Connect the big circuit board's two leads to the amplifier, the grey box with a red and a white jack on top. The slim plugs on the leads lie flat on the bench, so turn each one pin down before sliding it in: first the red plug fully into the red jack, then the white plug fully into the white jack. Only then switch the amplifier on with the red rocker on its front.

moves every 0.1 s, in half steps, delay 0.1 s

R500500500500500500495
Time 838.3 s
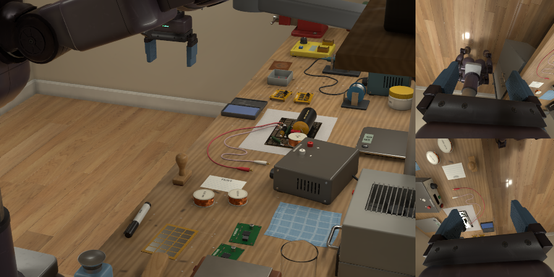C525 R476637653501600501406501535094e500569572 L419641738500600500594500465094e332603732

R502504499500504500500
R504512500500508500489
R511526499500516500500
R517540498500526500493
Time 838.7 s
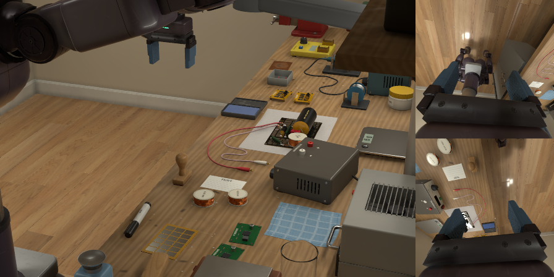C525 R477639653501600501408500539083e501571572 L418641738500600500594500465094e332603732

R520550499500534500500
R520554499500536500495
R521554498500536500500
R521554498500536500494
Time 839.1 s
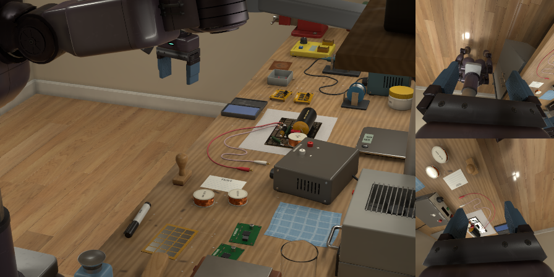C525 R481649652501600500420500560073e504582571 L419641738500600500594500465094e332603732

R521554498500536500500
R521554498500536500495
R521554498500536500500
R521556498500536500495
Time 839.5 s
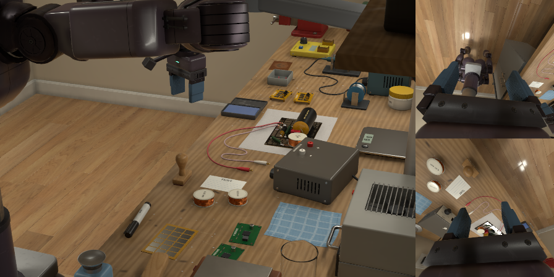C525 R486661652500600500439500579062e505591570 L419641738500600500594500465094e332603732

R521556498500536500500
R521554498500538500495
R525552496500538500500
R530550497500536500496
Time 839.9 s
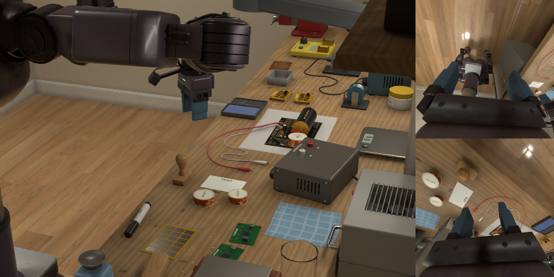C525 R491673651500600500463500593052e506600570 L419641738500600500594500465094e332603732

R538548496500536500500
R546544496500536500496
R552542495499536498500
R554540494499536498496
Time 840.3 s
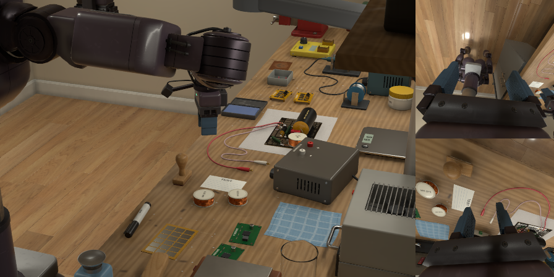C525 R499683651500600500489500599044e505607569 L419641738500600500594500465094e332603732

R554540494500536500500
R553540497502536499500
R552540495502536499500
R550538496500534500500
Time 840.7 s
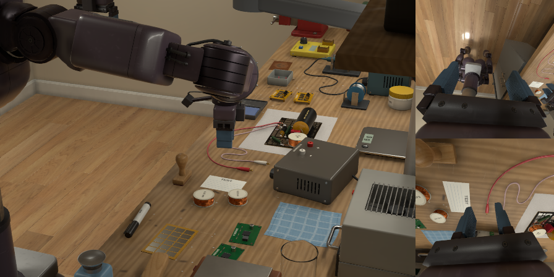C525 R511691649500600500516500599040e504613568 L419641738500600500594500465094e332603732

R541530496500528500500
R529520498500520500497
R517510498499510498497
R506504499499504498497
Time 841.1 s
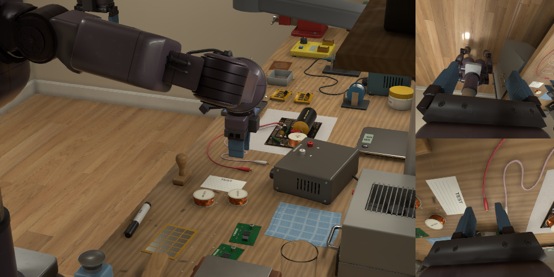C525 R518697649499600500534500594040e504619569 L419641738500600500594500465094e332603732

R500502500500500500497
hold
hold
hold
R500506500500500500497
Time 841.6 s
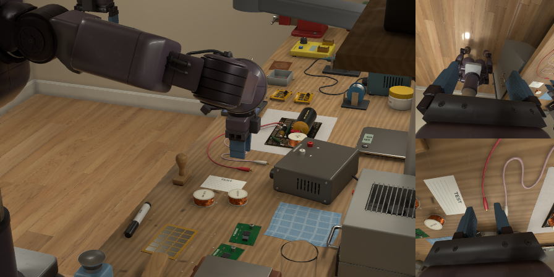C525 R519697649500600500534500594037e504619569 L419641738500600500594500465094e332603732

R500512500500500500494
R500524500
R502534499
R502540499
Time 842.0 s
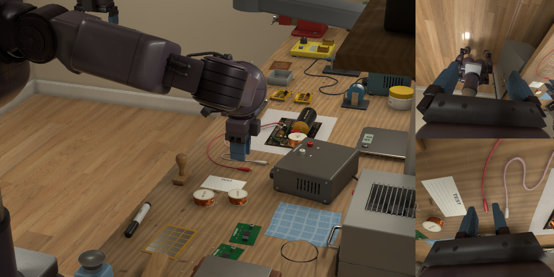C525 R519700649500600500534500594031e503621569 L419641738500600500594500465094e332603732

R502538499
R502528499
R500518500500502500497
hold
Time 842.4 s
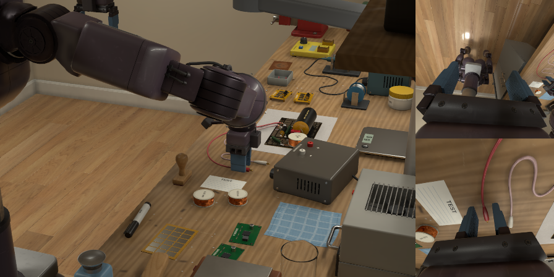C525 R519708648500600500534500594031e502627571 L419641738500600500594500465094e332603732

hold
hold
hold
hold
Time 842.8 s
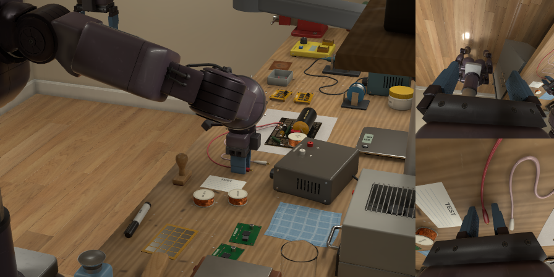C525 R519709648500600500535500594028e502627571 L419641738500600500594500465094e332603732

hold
R500500500500500500472
hold
hold
hold
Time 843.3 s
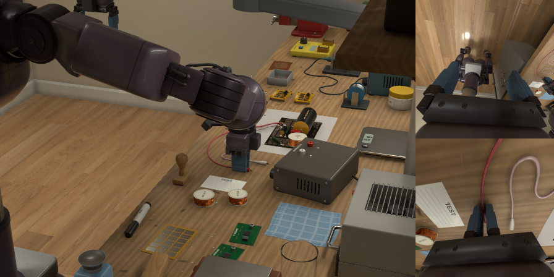C525 R519709648500600500535500594009e502627571 L419641738500600500594500465094e332603732

hold
hold
R501484502
R501466502
R500446500500510500500
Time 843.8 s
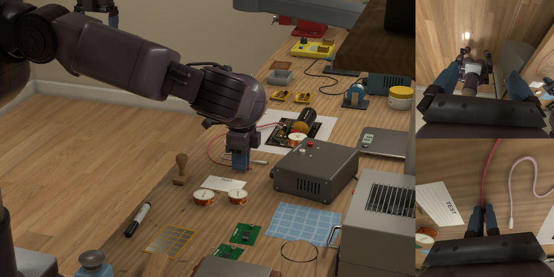C525 R519707649500600500535500594009e502627571 L419641738500600500594500465094e332603732

R499434498500524500500
R500434500500532500500
R500444500500540500500e502472492
R500468500500558500500
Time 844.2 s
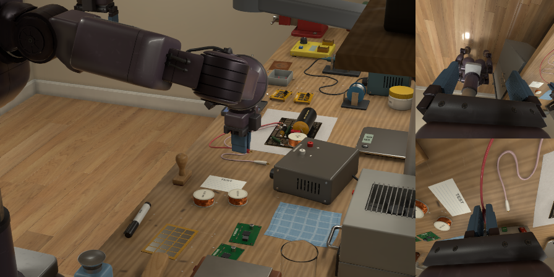C525 R519694648500600500551500586009e504617569 L419641738500600500594500465094e332603732

R500490500498574501500
R500500500498590501500
R501500502499600498500
R500500500499604498500
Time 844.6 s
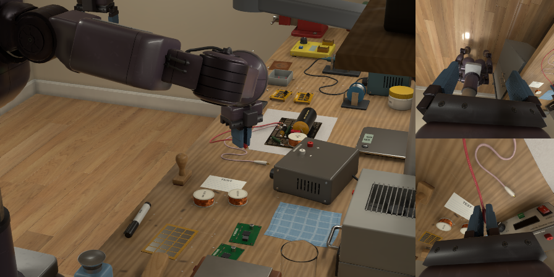C525 R519691648500600500590500544009e504617567 L419641738500600500594500465094e332603732

R500500500500606500500
R500500500500606500500e494520492
R500500500499606498500
R500500500497606499500
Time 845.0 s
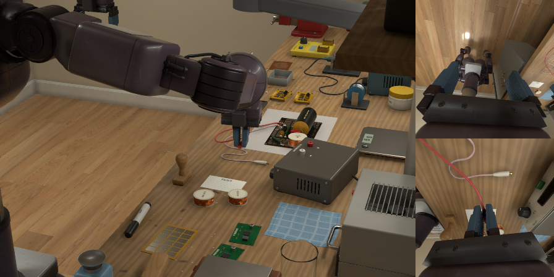C525 R519691648500600500595500468009e503620567 L419641738500600500594500465094e332603732

R500500500498604501500
R500502500500596500500
R502500499500584496500e493522495
R505498502501556484500
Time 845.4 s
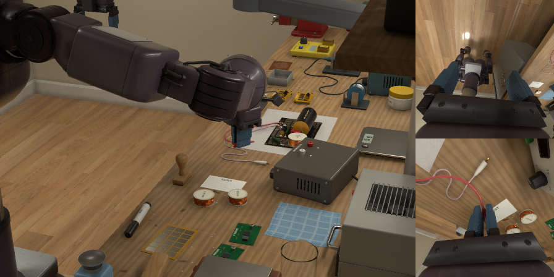C525 R519691648500600500550499413009e502624566 L419641738500600500594500465094e332603732

R513496502499530473500
R522494504497516468500
R531492506497514465500
R538488512497514465500
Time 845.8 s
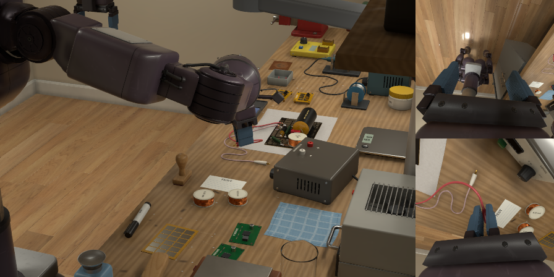C525 R523690649519598497527492404009e501625566 L419641737500600500594500465094e332603732

R542486512497516465500
R544484511497516465500
R544484511497514465500
R542484512497514465500
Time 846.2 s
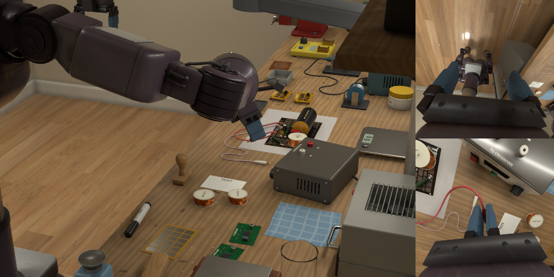C525 R532687651543590492513485402009e502626570 L419641738500600500594500465094e332603732

R542484512496514463500
R541484510497514465500
R541484510497514465500
R541484510497514465500
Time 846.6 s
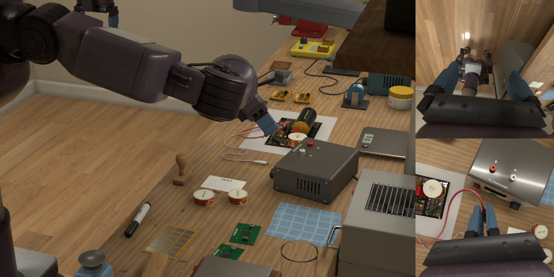C525 R541683653563576484498481402009e503628576 L419641738500600500594500465094e332603732

R541484512497516465500e509494538
R540482511497516465500e514476544
R541480510497514465500e514474547
R540482508497514465500e511480546
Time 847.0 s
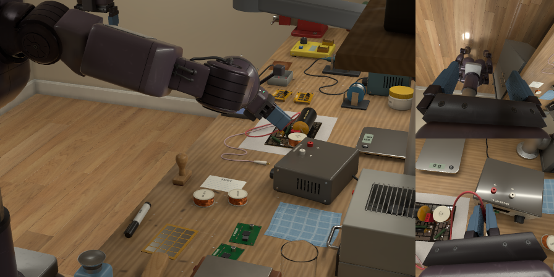C525 R548680655577560476484481403009e505628584 L419641738500600500594500465094e332603732

R540482508497514465500e508484550
R538486507497514465500e508478554
R534490505497514465500e509468559
R529496496498516467500e507472560
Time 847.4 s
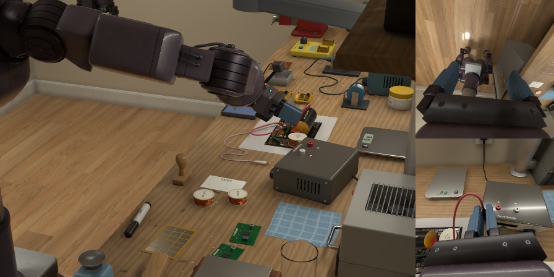C525 R558676657587535465468486406009e507623594 L419641738500600500594500465094e332603732

R526500489497516468500e502482555
R524506485496514466500e498494556
R523506483497514465500e494504553
R518506486498512471500e493510542
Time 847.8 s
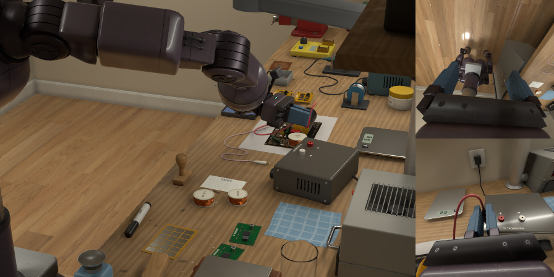C525 R564676655588511455455494411009e508619606 L419641738500600500594500465094e332603732

R513506491499510480500e494510531
R506504494499506489500
hold
R500500500
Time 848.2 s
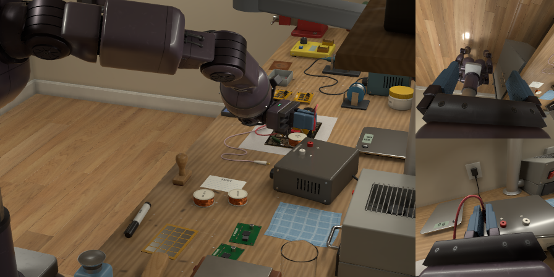C525 R566677653586500449449500414009e507621613 L419642738500600500594500465094e332603732

hold
R499500498
R494500489
R489498479e505482488
R486498469e507474487
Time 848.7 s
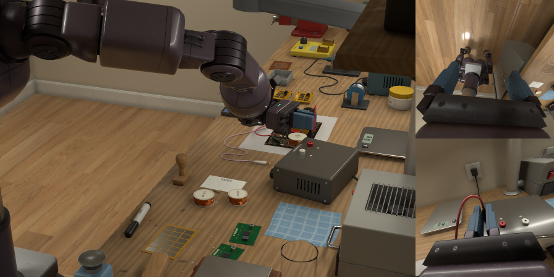C525 R565677652586500449449500414009e507621612 L419641738500600500594500465094e332603732

R485500467e506472490
R487506475e503482494
R494506485e502490499
R500508491e500496504
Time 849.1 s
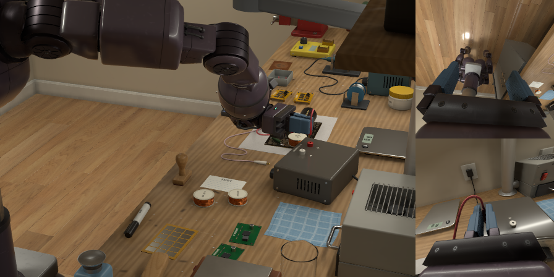C525 R562677646586500449449500414009e508616610 L419641738500600500594500465094e332603732

R505510493e499498507
R507512496e498500510
R505512497e498500510
R503512501e498502508
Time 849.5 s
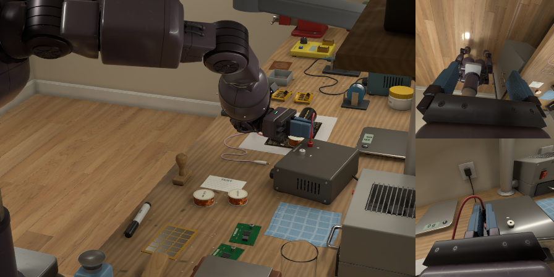C525 R563679645586500449449500414009e508616612 L419641737500600500594500465094e332603732

R502514499e497504511
R501520497e497506515
R502526499e495508516
R502522499
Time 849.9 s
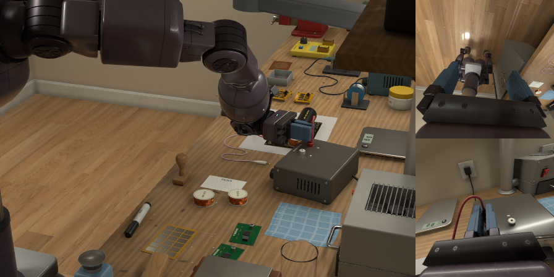C525 R563681645586499449449500414009e507616614 L418641737500600500594500465094e332603732

hold
hold
hold
R502516499
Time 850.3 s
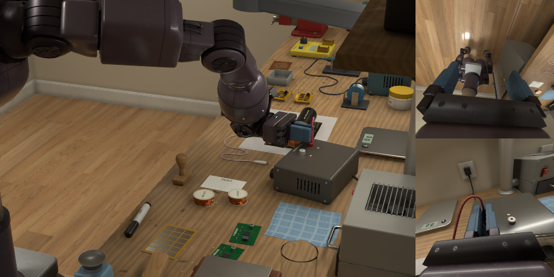C525 R563682645586498449449500414009e507617616 L418641737500600500594500465094e332603732

R502514499e500496504
R502508499e500488509
R500502500e501486506
R500500500
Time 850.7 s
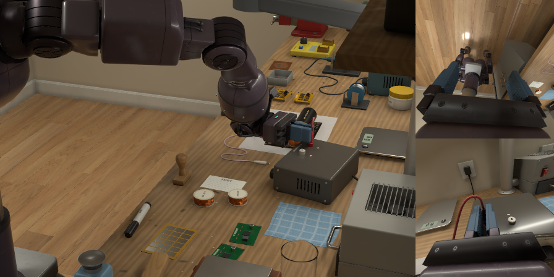C525 R563682645586499449449500414009e507615617 L418641738500600500594500465094e332603732

R500498500
hold
hold
R500498500500500500519
hold
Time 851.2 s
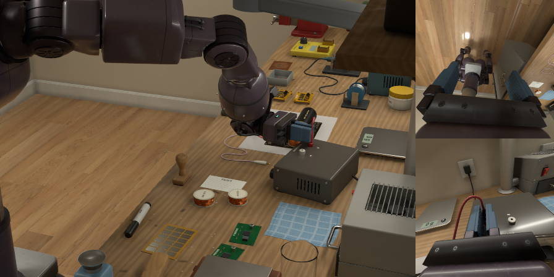C525 R563682645586500449449500414009e507614617 L419641738500600500594500465094e332603732

hold
hold
hold
hold
hold
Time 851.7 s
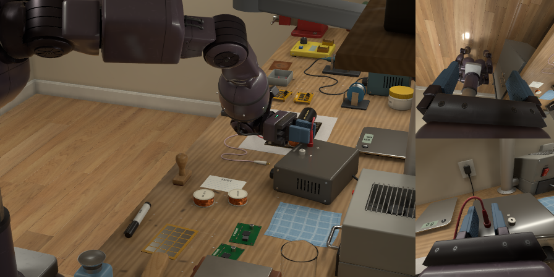C525 R563682645586500449449500414028e507614617 L419641738500600500594500465094e332603732

hold
R489500508
R476498515e498492513
R465496519500496509500e500478518
R459496517502494517500
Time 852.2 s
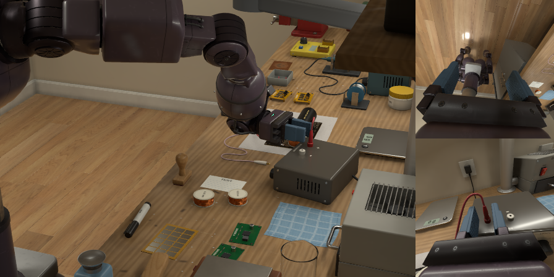C525 R560681647586501450450499414028e507613618 L419641738500600500594500465094e332603732

R457494509502490526500
R458492502503486530500
R461490498502486533500
R462492500503486535510
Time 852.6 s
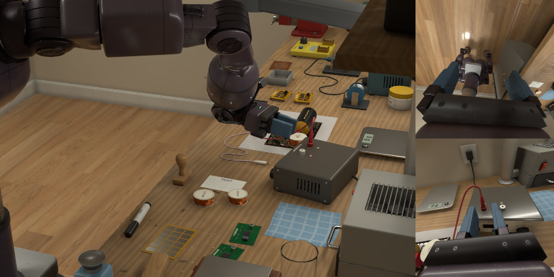C525 R551680649589518458458492409028e508605615 L419641737500600500594500465094e332603732

R466498500504486537500
R472506499503486535500
R479512500503486535500
R480514501503484535500
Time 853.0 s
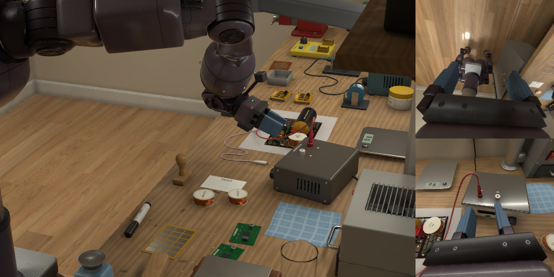C525 R544680648585542467471484405038e510597607 L419641737500600500594500465094e332603732

R480514501503486535500
R479516500503486535500
R479516500504486534500
R481516499504486534500
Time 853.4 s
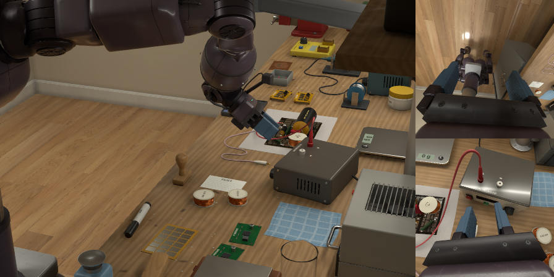C525 R540683649574563477486481403038e510593600 L419641738500600500594500465094e332603732

R479516500504484537500e497476477
R479514500504484537500
R480512501503486535500
R478514501503486535500
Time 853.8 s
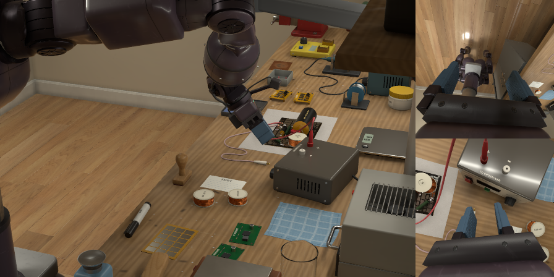C525 R536687649558581487503482402038e509588595 L419641738500600500594500465094e332603732

R478514501503486535500
R478514501504486534500
R479512500504486534500
R478512498503484535500
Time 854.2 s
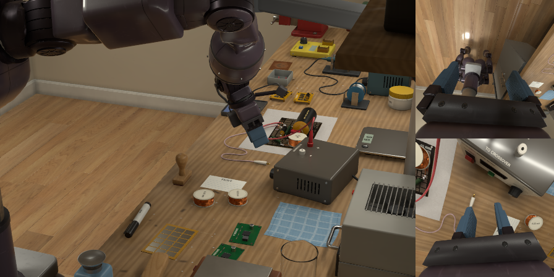C525 R531690649537593494517487402038e509586591 L419641738500600500594500465094e332603732

R479510500503484535500
R481508499503486535500
R484506499503486535500
R488504499502480533500
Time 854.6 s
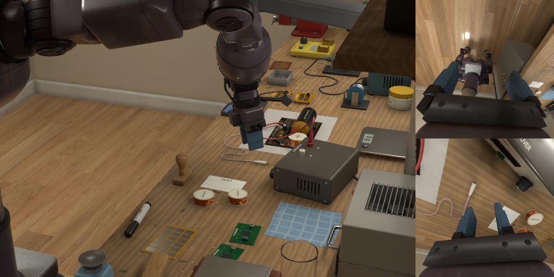C525 R527692649512599499530495405038e508585589 L419641738500600500594500465094e332603732

R494502501501458522500
R498500501500432509500
R500500500501410502500
R499500498502398499500e500498504
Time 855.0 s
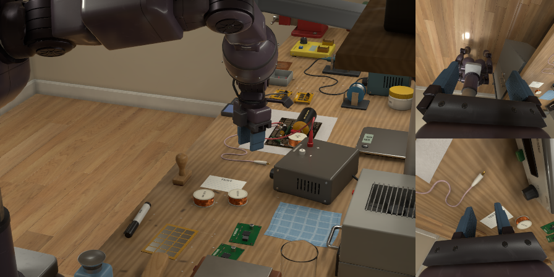C525 R525692649499600500563501423038e508586588 L419641738500600500594500465094e332603732

R499500498502394499500
R500500500500394500500
R500500500500394500500
R500500500500394500500
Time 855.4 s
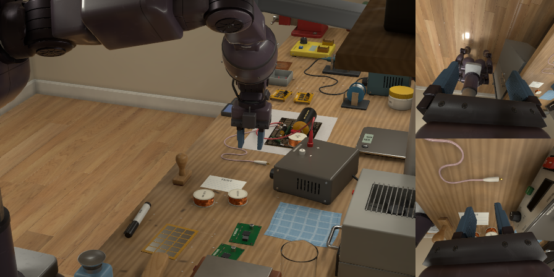C525 R525692649500600500599500489038e508586589 L419641738500600500594500465094e332603732

R500500500500394500500
R500500500501396502500
R500500500501404502500
R503504501500414500500e500498504
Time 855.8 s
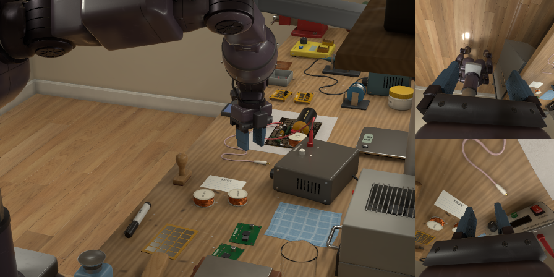C525 R525692649500600500579501561038e508587588 L419641738500600500594500465094e332603732

R509514513500432500500
R518528529500450500500
R522536533500464500500
R521532532500472500500
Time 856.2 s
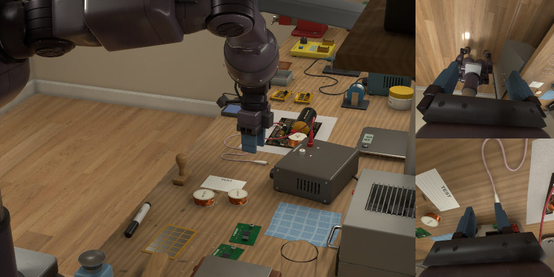C525 R528696652500600499544501590038e509589592 L419641738500600500594500465094e332603732

R512518519502484499500
hold
R500500500500500500500
hold
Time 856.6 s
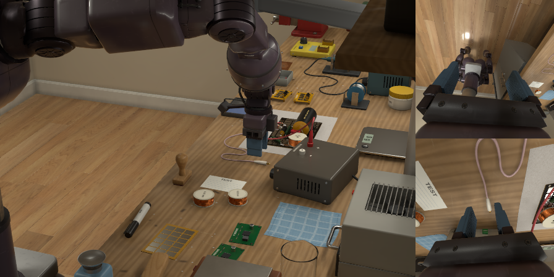C525 R530699656500600500535500594038e510593596 L419641738500600500594500465094e332603732

hold
R501508502500500500493
R504518503500500500490
R505534504
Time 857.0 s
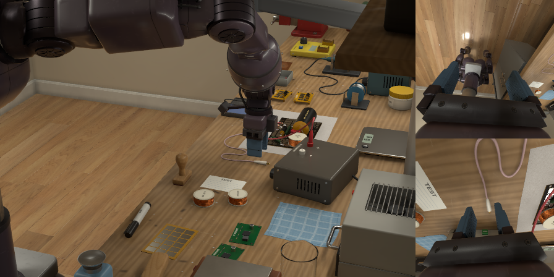C525 R530700656500600499535500594038e510594597 L419641738500600500594500465094e332603732

R504542507502498499500
R502538508
R503524505
R501512502501500502500
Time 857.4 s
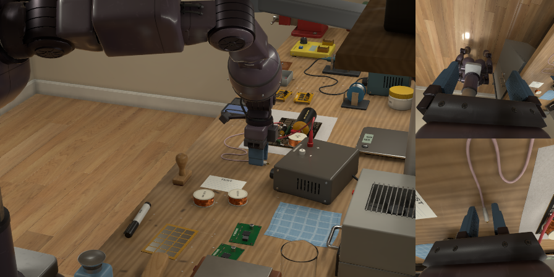C525 R531708658500600500534500594028e510599600 L419641738500600500594500465094e332603732

hold
hold
hold
R500500500500500500472
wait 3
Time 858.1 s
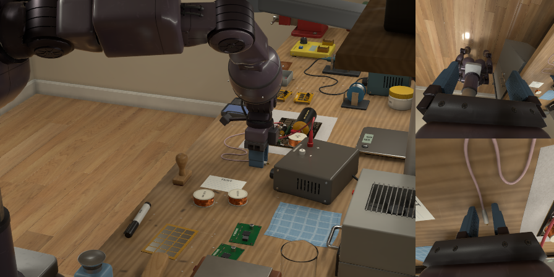C525 R531709658500600501534500594028e510600601 L419641738500600500594500465094e332603732

hold
hold
hold
hold
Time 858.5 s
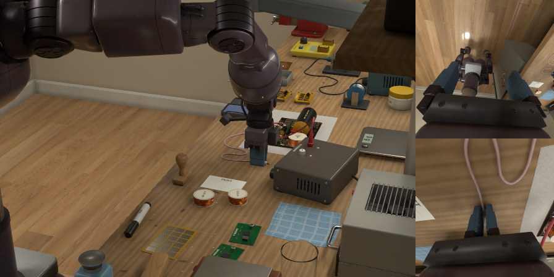C525 R531709658500600501534500594009e510600601 L419641738500600500594500465094e332603732

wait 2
R500482500
R499464498500502500500
R491444487500512500500
R480436470498524501500
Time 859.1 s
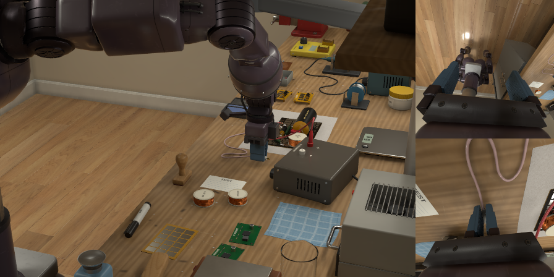C525 R531704657500600501536500593009e510598599 L419641738500600500594500465094e332603732

R475434461500532500500
R472444460500540500500
R482466475498554501500
R494488492498568501500e497484495
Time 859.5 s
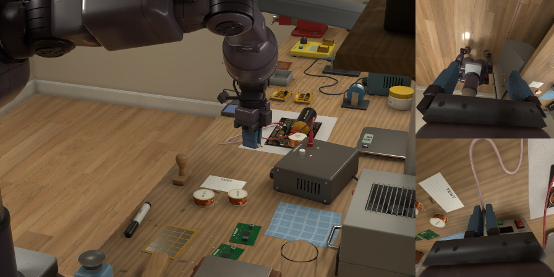C525 R526691649500600501559499581009e509587589 L419641737500600500594500465094e332603732

R500500500498584501500
R500502500500592500500
R499502498500596500500
R500500500500598500500
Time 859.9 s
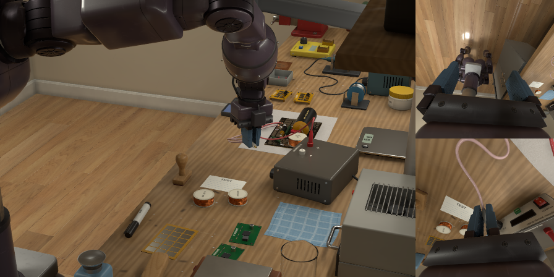C525 R525691649500600500595500532009e508585588 L419641737500600500594500465094e332603732

R501500502498598501500
R500500500498598501500
R500500500500598500500
R500500500500596500500e499492503
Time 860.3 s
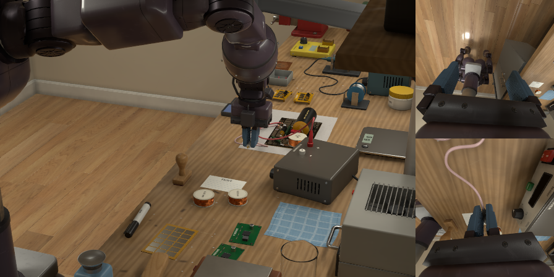C525 R525691649499600500592501461009e508586588 L419641738500600500594500465094e332603732

R500500500498588501500
R501500502499576498500
R504500500501552486500
R509496500501530472500
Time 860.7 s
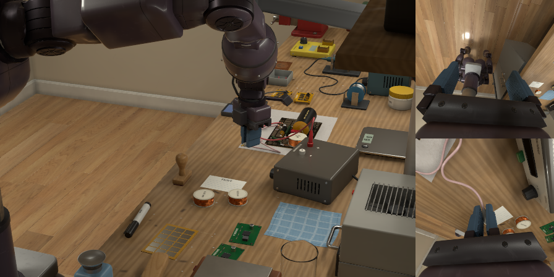C525 R526691649501600501554500416009e508585588 L419641738500600500594500465094e332603732

R513492500500520466500
R519490501499520464500
R522488504501518463500
R522486504501518463500
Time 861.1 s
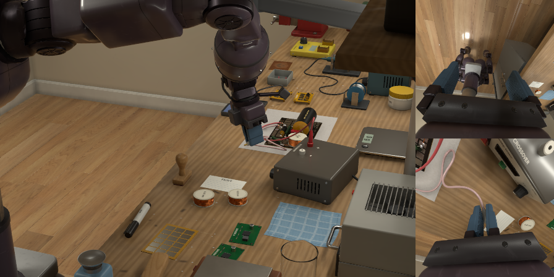C525 R529689649526597499538489408009e508584588 L419641738500600500594500465094e332603732

R524486503500518466500
R525486500500518466500
R525484500499518464500
R523484501501518463500
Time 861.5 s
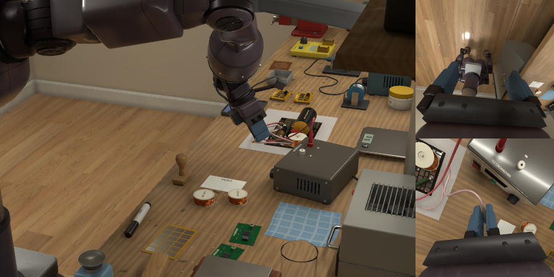C525 R534686650549587494522481404009e508585590 L419641738500600500594500465094e332603732

R522484502501518463500
R523484501499518464500
R523484501500518466500e503512530
R522484499500518466500
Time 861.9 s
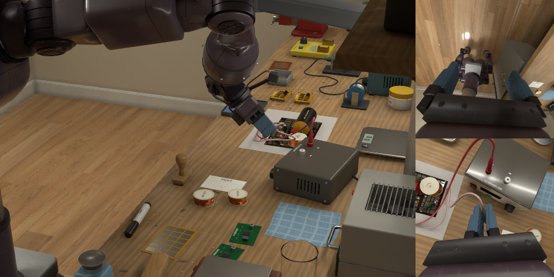C525 R539682650569571486503478402009e509588594 L419641738500600500594500465094e332603732

R521482500499518464500
R522482499499518464500
R522482499499518464500
R521482500499518464500
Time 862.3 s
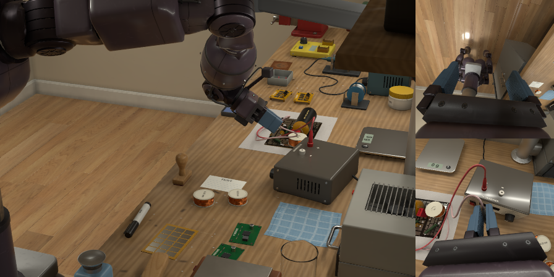C525 R544679650582552476485480403009e510592600 L419641738500600500594500465094e332603732

R520486499502518465500
R520490496502518465500
R522496491499518464500
R523502488499518464500
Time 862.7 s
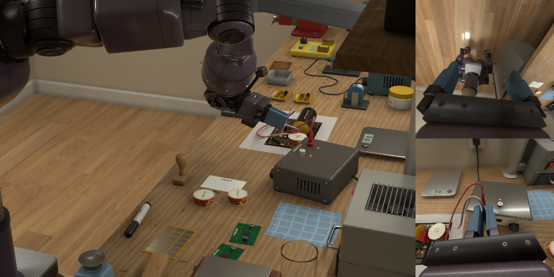C525 R548676649589529465467487406009e510597607 L419641738500600500594500465094e332603732

R522506486499516464500
R521506484500516466500e494536535
R518506486501514472500
R515504490500512479500
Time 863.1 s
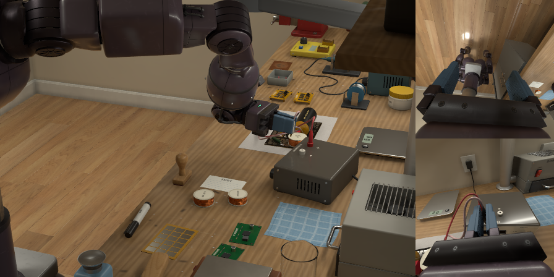C525 R552677647589509455455495411009e509605613 L419641738500600500594500465094e332603732

R508504494501506488500
hold
R500500500500500500500
hold
R501500497
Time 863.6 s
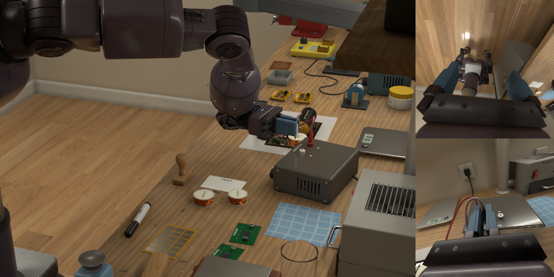C525 R554677645587500450450500413009e508609616 L419641738500600500594500465094e332603732

R503498485
R505496470
R506496460
R507500458
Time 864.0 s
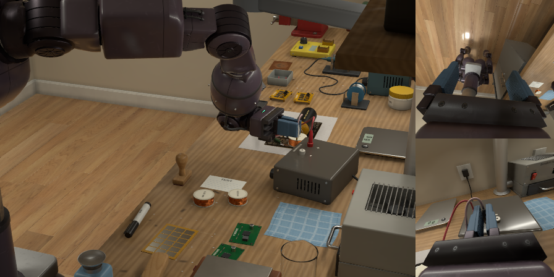C525 R555677641587500450450500413009e509608614 L419641738500600500594500465094e332603732

R505502466
R502506478
R505508488
R508510494
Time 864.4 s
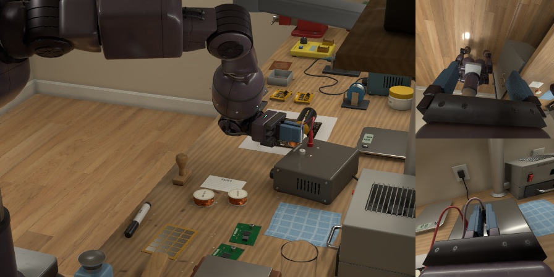C525 R556678635587500450450500413009e509606609 L419641738500600500594500465094e332603732

R507512496
R505512497
R504512498
R500514500
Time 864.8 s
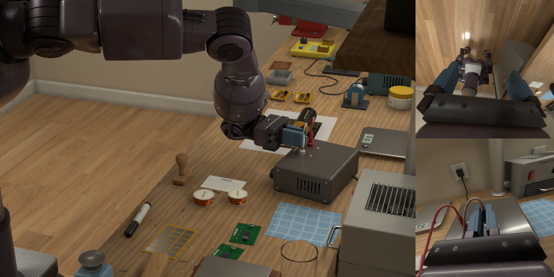C525 R557680634587500450450500413009e509608609 L419641738500600500594500465094e332603732

R498520501
R498524501
R500522500
R500518500
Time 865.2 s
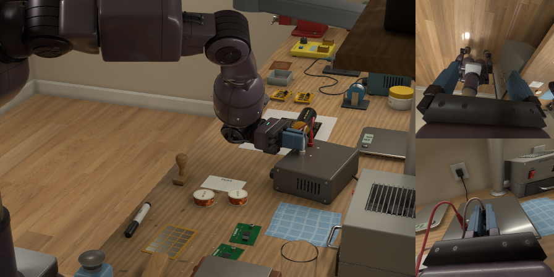C525 R557682634587499450450501413009e509610611 L418641737500600500594500465094e332603732

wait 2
R500512500
R500510500
R500506500
R500500500
R500498500
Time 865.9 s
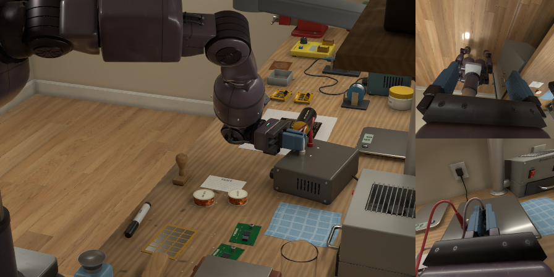C525 R557682634587499450450501413009e509610611 L418641737500600500594500465094e332603732

R500496500
hold
hold
R500496500500500500519
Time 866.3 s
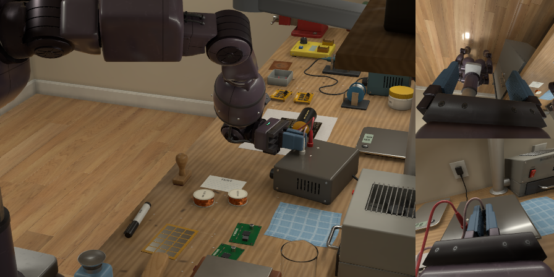C525 R557682634587501450450500413009e509610610 L419641738500600500594500465094e332603732

hold
hold
hold
hold
hold
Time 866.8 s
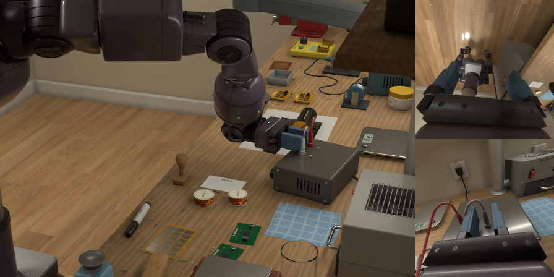C525 R557681634587501450450500413028e509609610 L419641738500600500594500465094e332603732

hold
hold
hold
R491500505501500502500
R481500512502498508500
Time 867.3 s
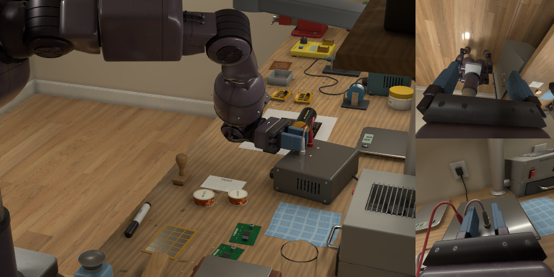C525 R557682634587501450450500413028e509609610 L419641738500600500594500465094e332603732

R466498521506494515500
R456500528509492522496
R455504531511490528500
R461512530511490533489
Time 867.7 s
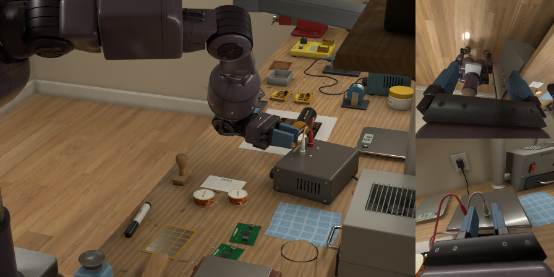C525 R551682638588512454454499411028e509606609 L419641737500600500594500465094e332603732

R474522532513488534500e502480495
R487532536513488534487
R501542540514488535500
R508546541514488535497
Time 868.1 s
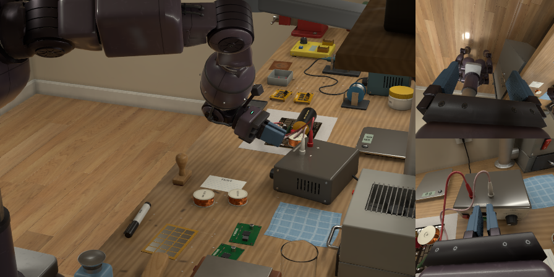C525 R545686645586536463462497408010e510602607 L419641737500600500594500465094e332603732

R510548540514486535500
R508548541512486536495
R510546540512488535500
R509542538512490532500
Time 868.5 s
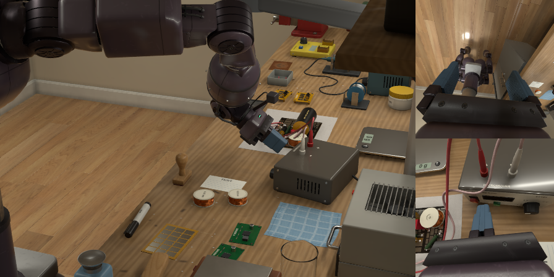C525 R547696654576561476472497404000e510603607 L419641737500600500594500465094e332603732

R506530528510492524500
R502518517507494514500
R501508506504496507500
hold
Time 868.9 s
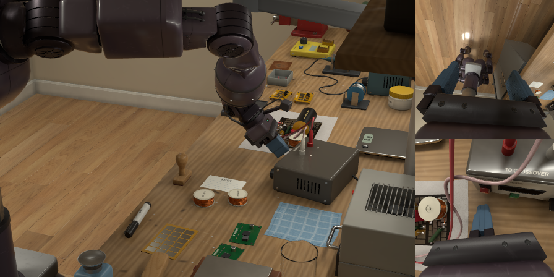C525 R548703660565575485478500402000e509605608 L419641738500600500594500465094e332603732

R501500502
hold
R502500499
R510502493
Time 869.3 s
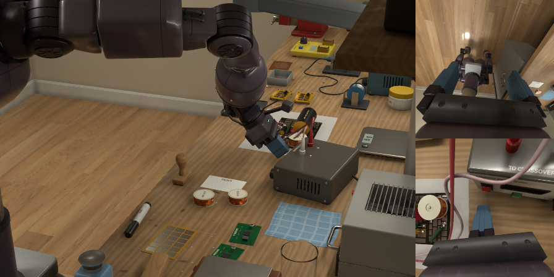C525 R548703660564575486479500402000e509605608 L419641738500600500594500465094e332603732

R519506488
R520504487e500496500
R519500490
R514494493
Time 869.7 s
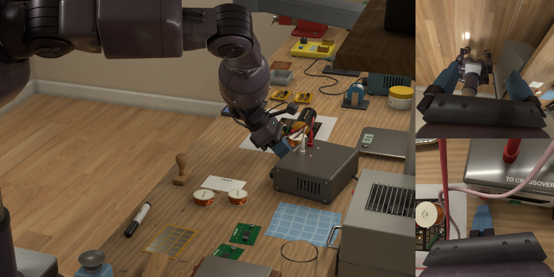C525 R552704658564575486479500402000e509605607 L419641738500600500594500465094e332603732

R510494493
R508490494
R510488493
hold
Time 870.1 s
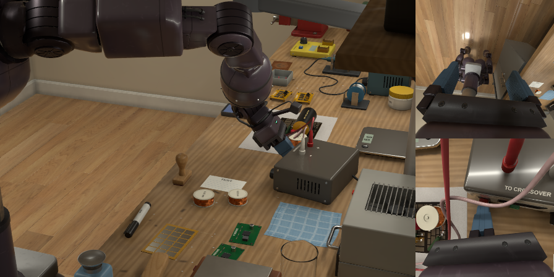C525 R553702657564576486479500402000e510604607 L419641738500600500594500465094e332603732

hold
hold
hold
R495496498
R481494503500500500528
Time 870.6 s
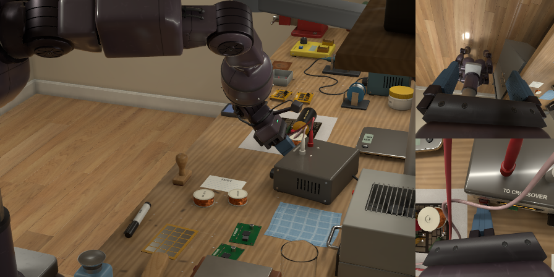C525 R554702657564576487479500402000e510604606 L419641738500600500594500465094e332603732

R456488510
R434482512500500500540
R422468510500500500540
R416456504500500500540
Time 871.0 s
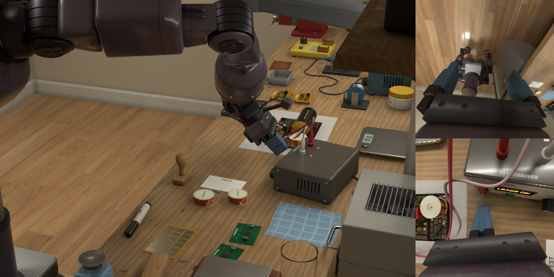C525 R545700659564576487479500402000e510602605 L419641738500600500594500465094e332603732

R417446501500500500540e500468491
R422444498498500501540e499466494
R440456498498500501540
R462474497500502500536
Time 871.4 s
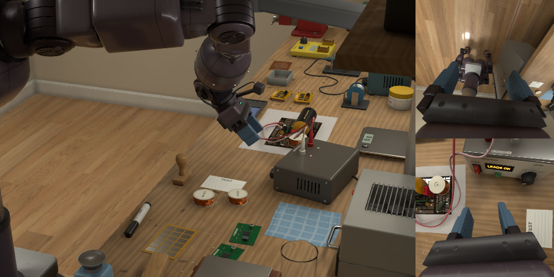C525 R528689659564576487480500402058e510595603 L419641738500600500594500465094e332603732

R481490499
hold
hold
hold
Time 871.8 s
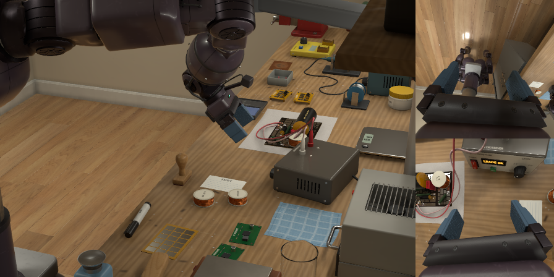C525 R522686659564576486479500402094e510594602 L419642738500600500594500465094e332603732

hold
hold
hold
hold
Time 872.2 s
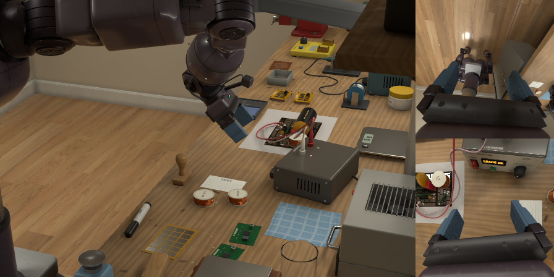C525 R522686659564576486479500402094e510594602 L419641738500600500594500465094e332603732

hold
hold
hold
hold
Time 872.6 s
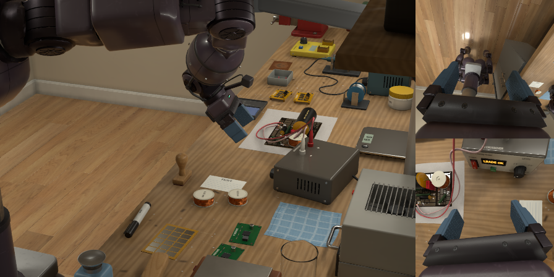C525 R522686659564576486479500402094e510594602 L419641738500600500594500465094e332603732

done
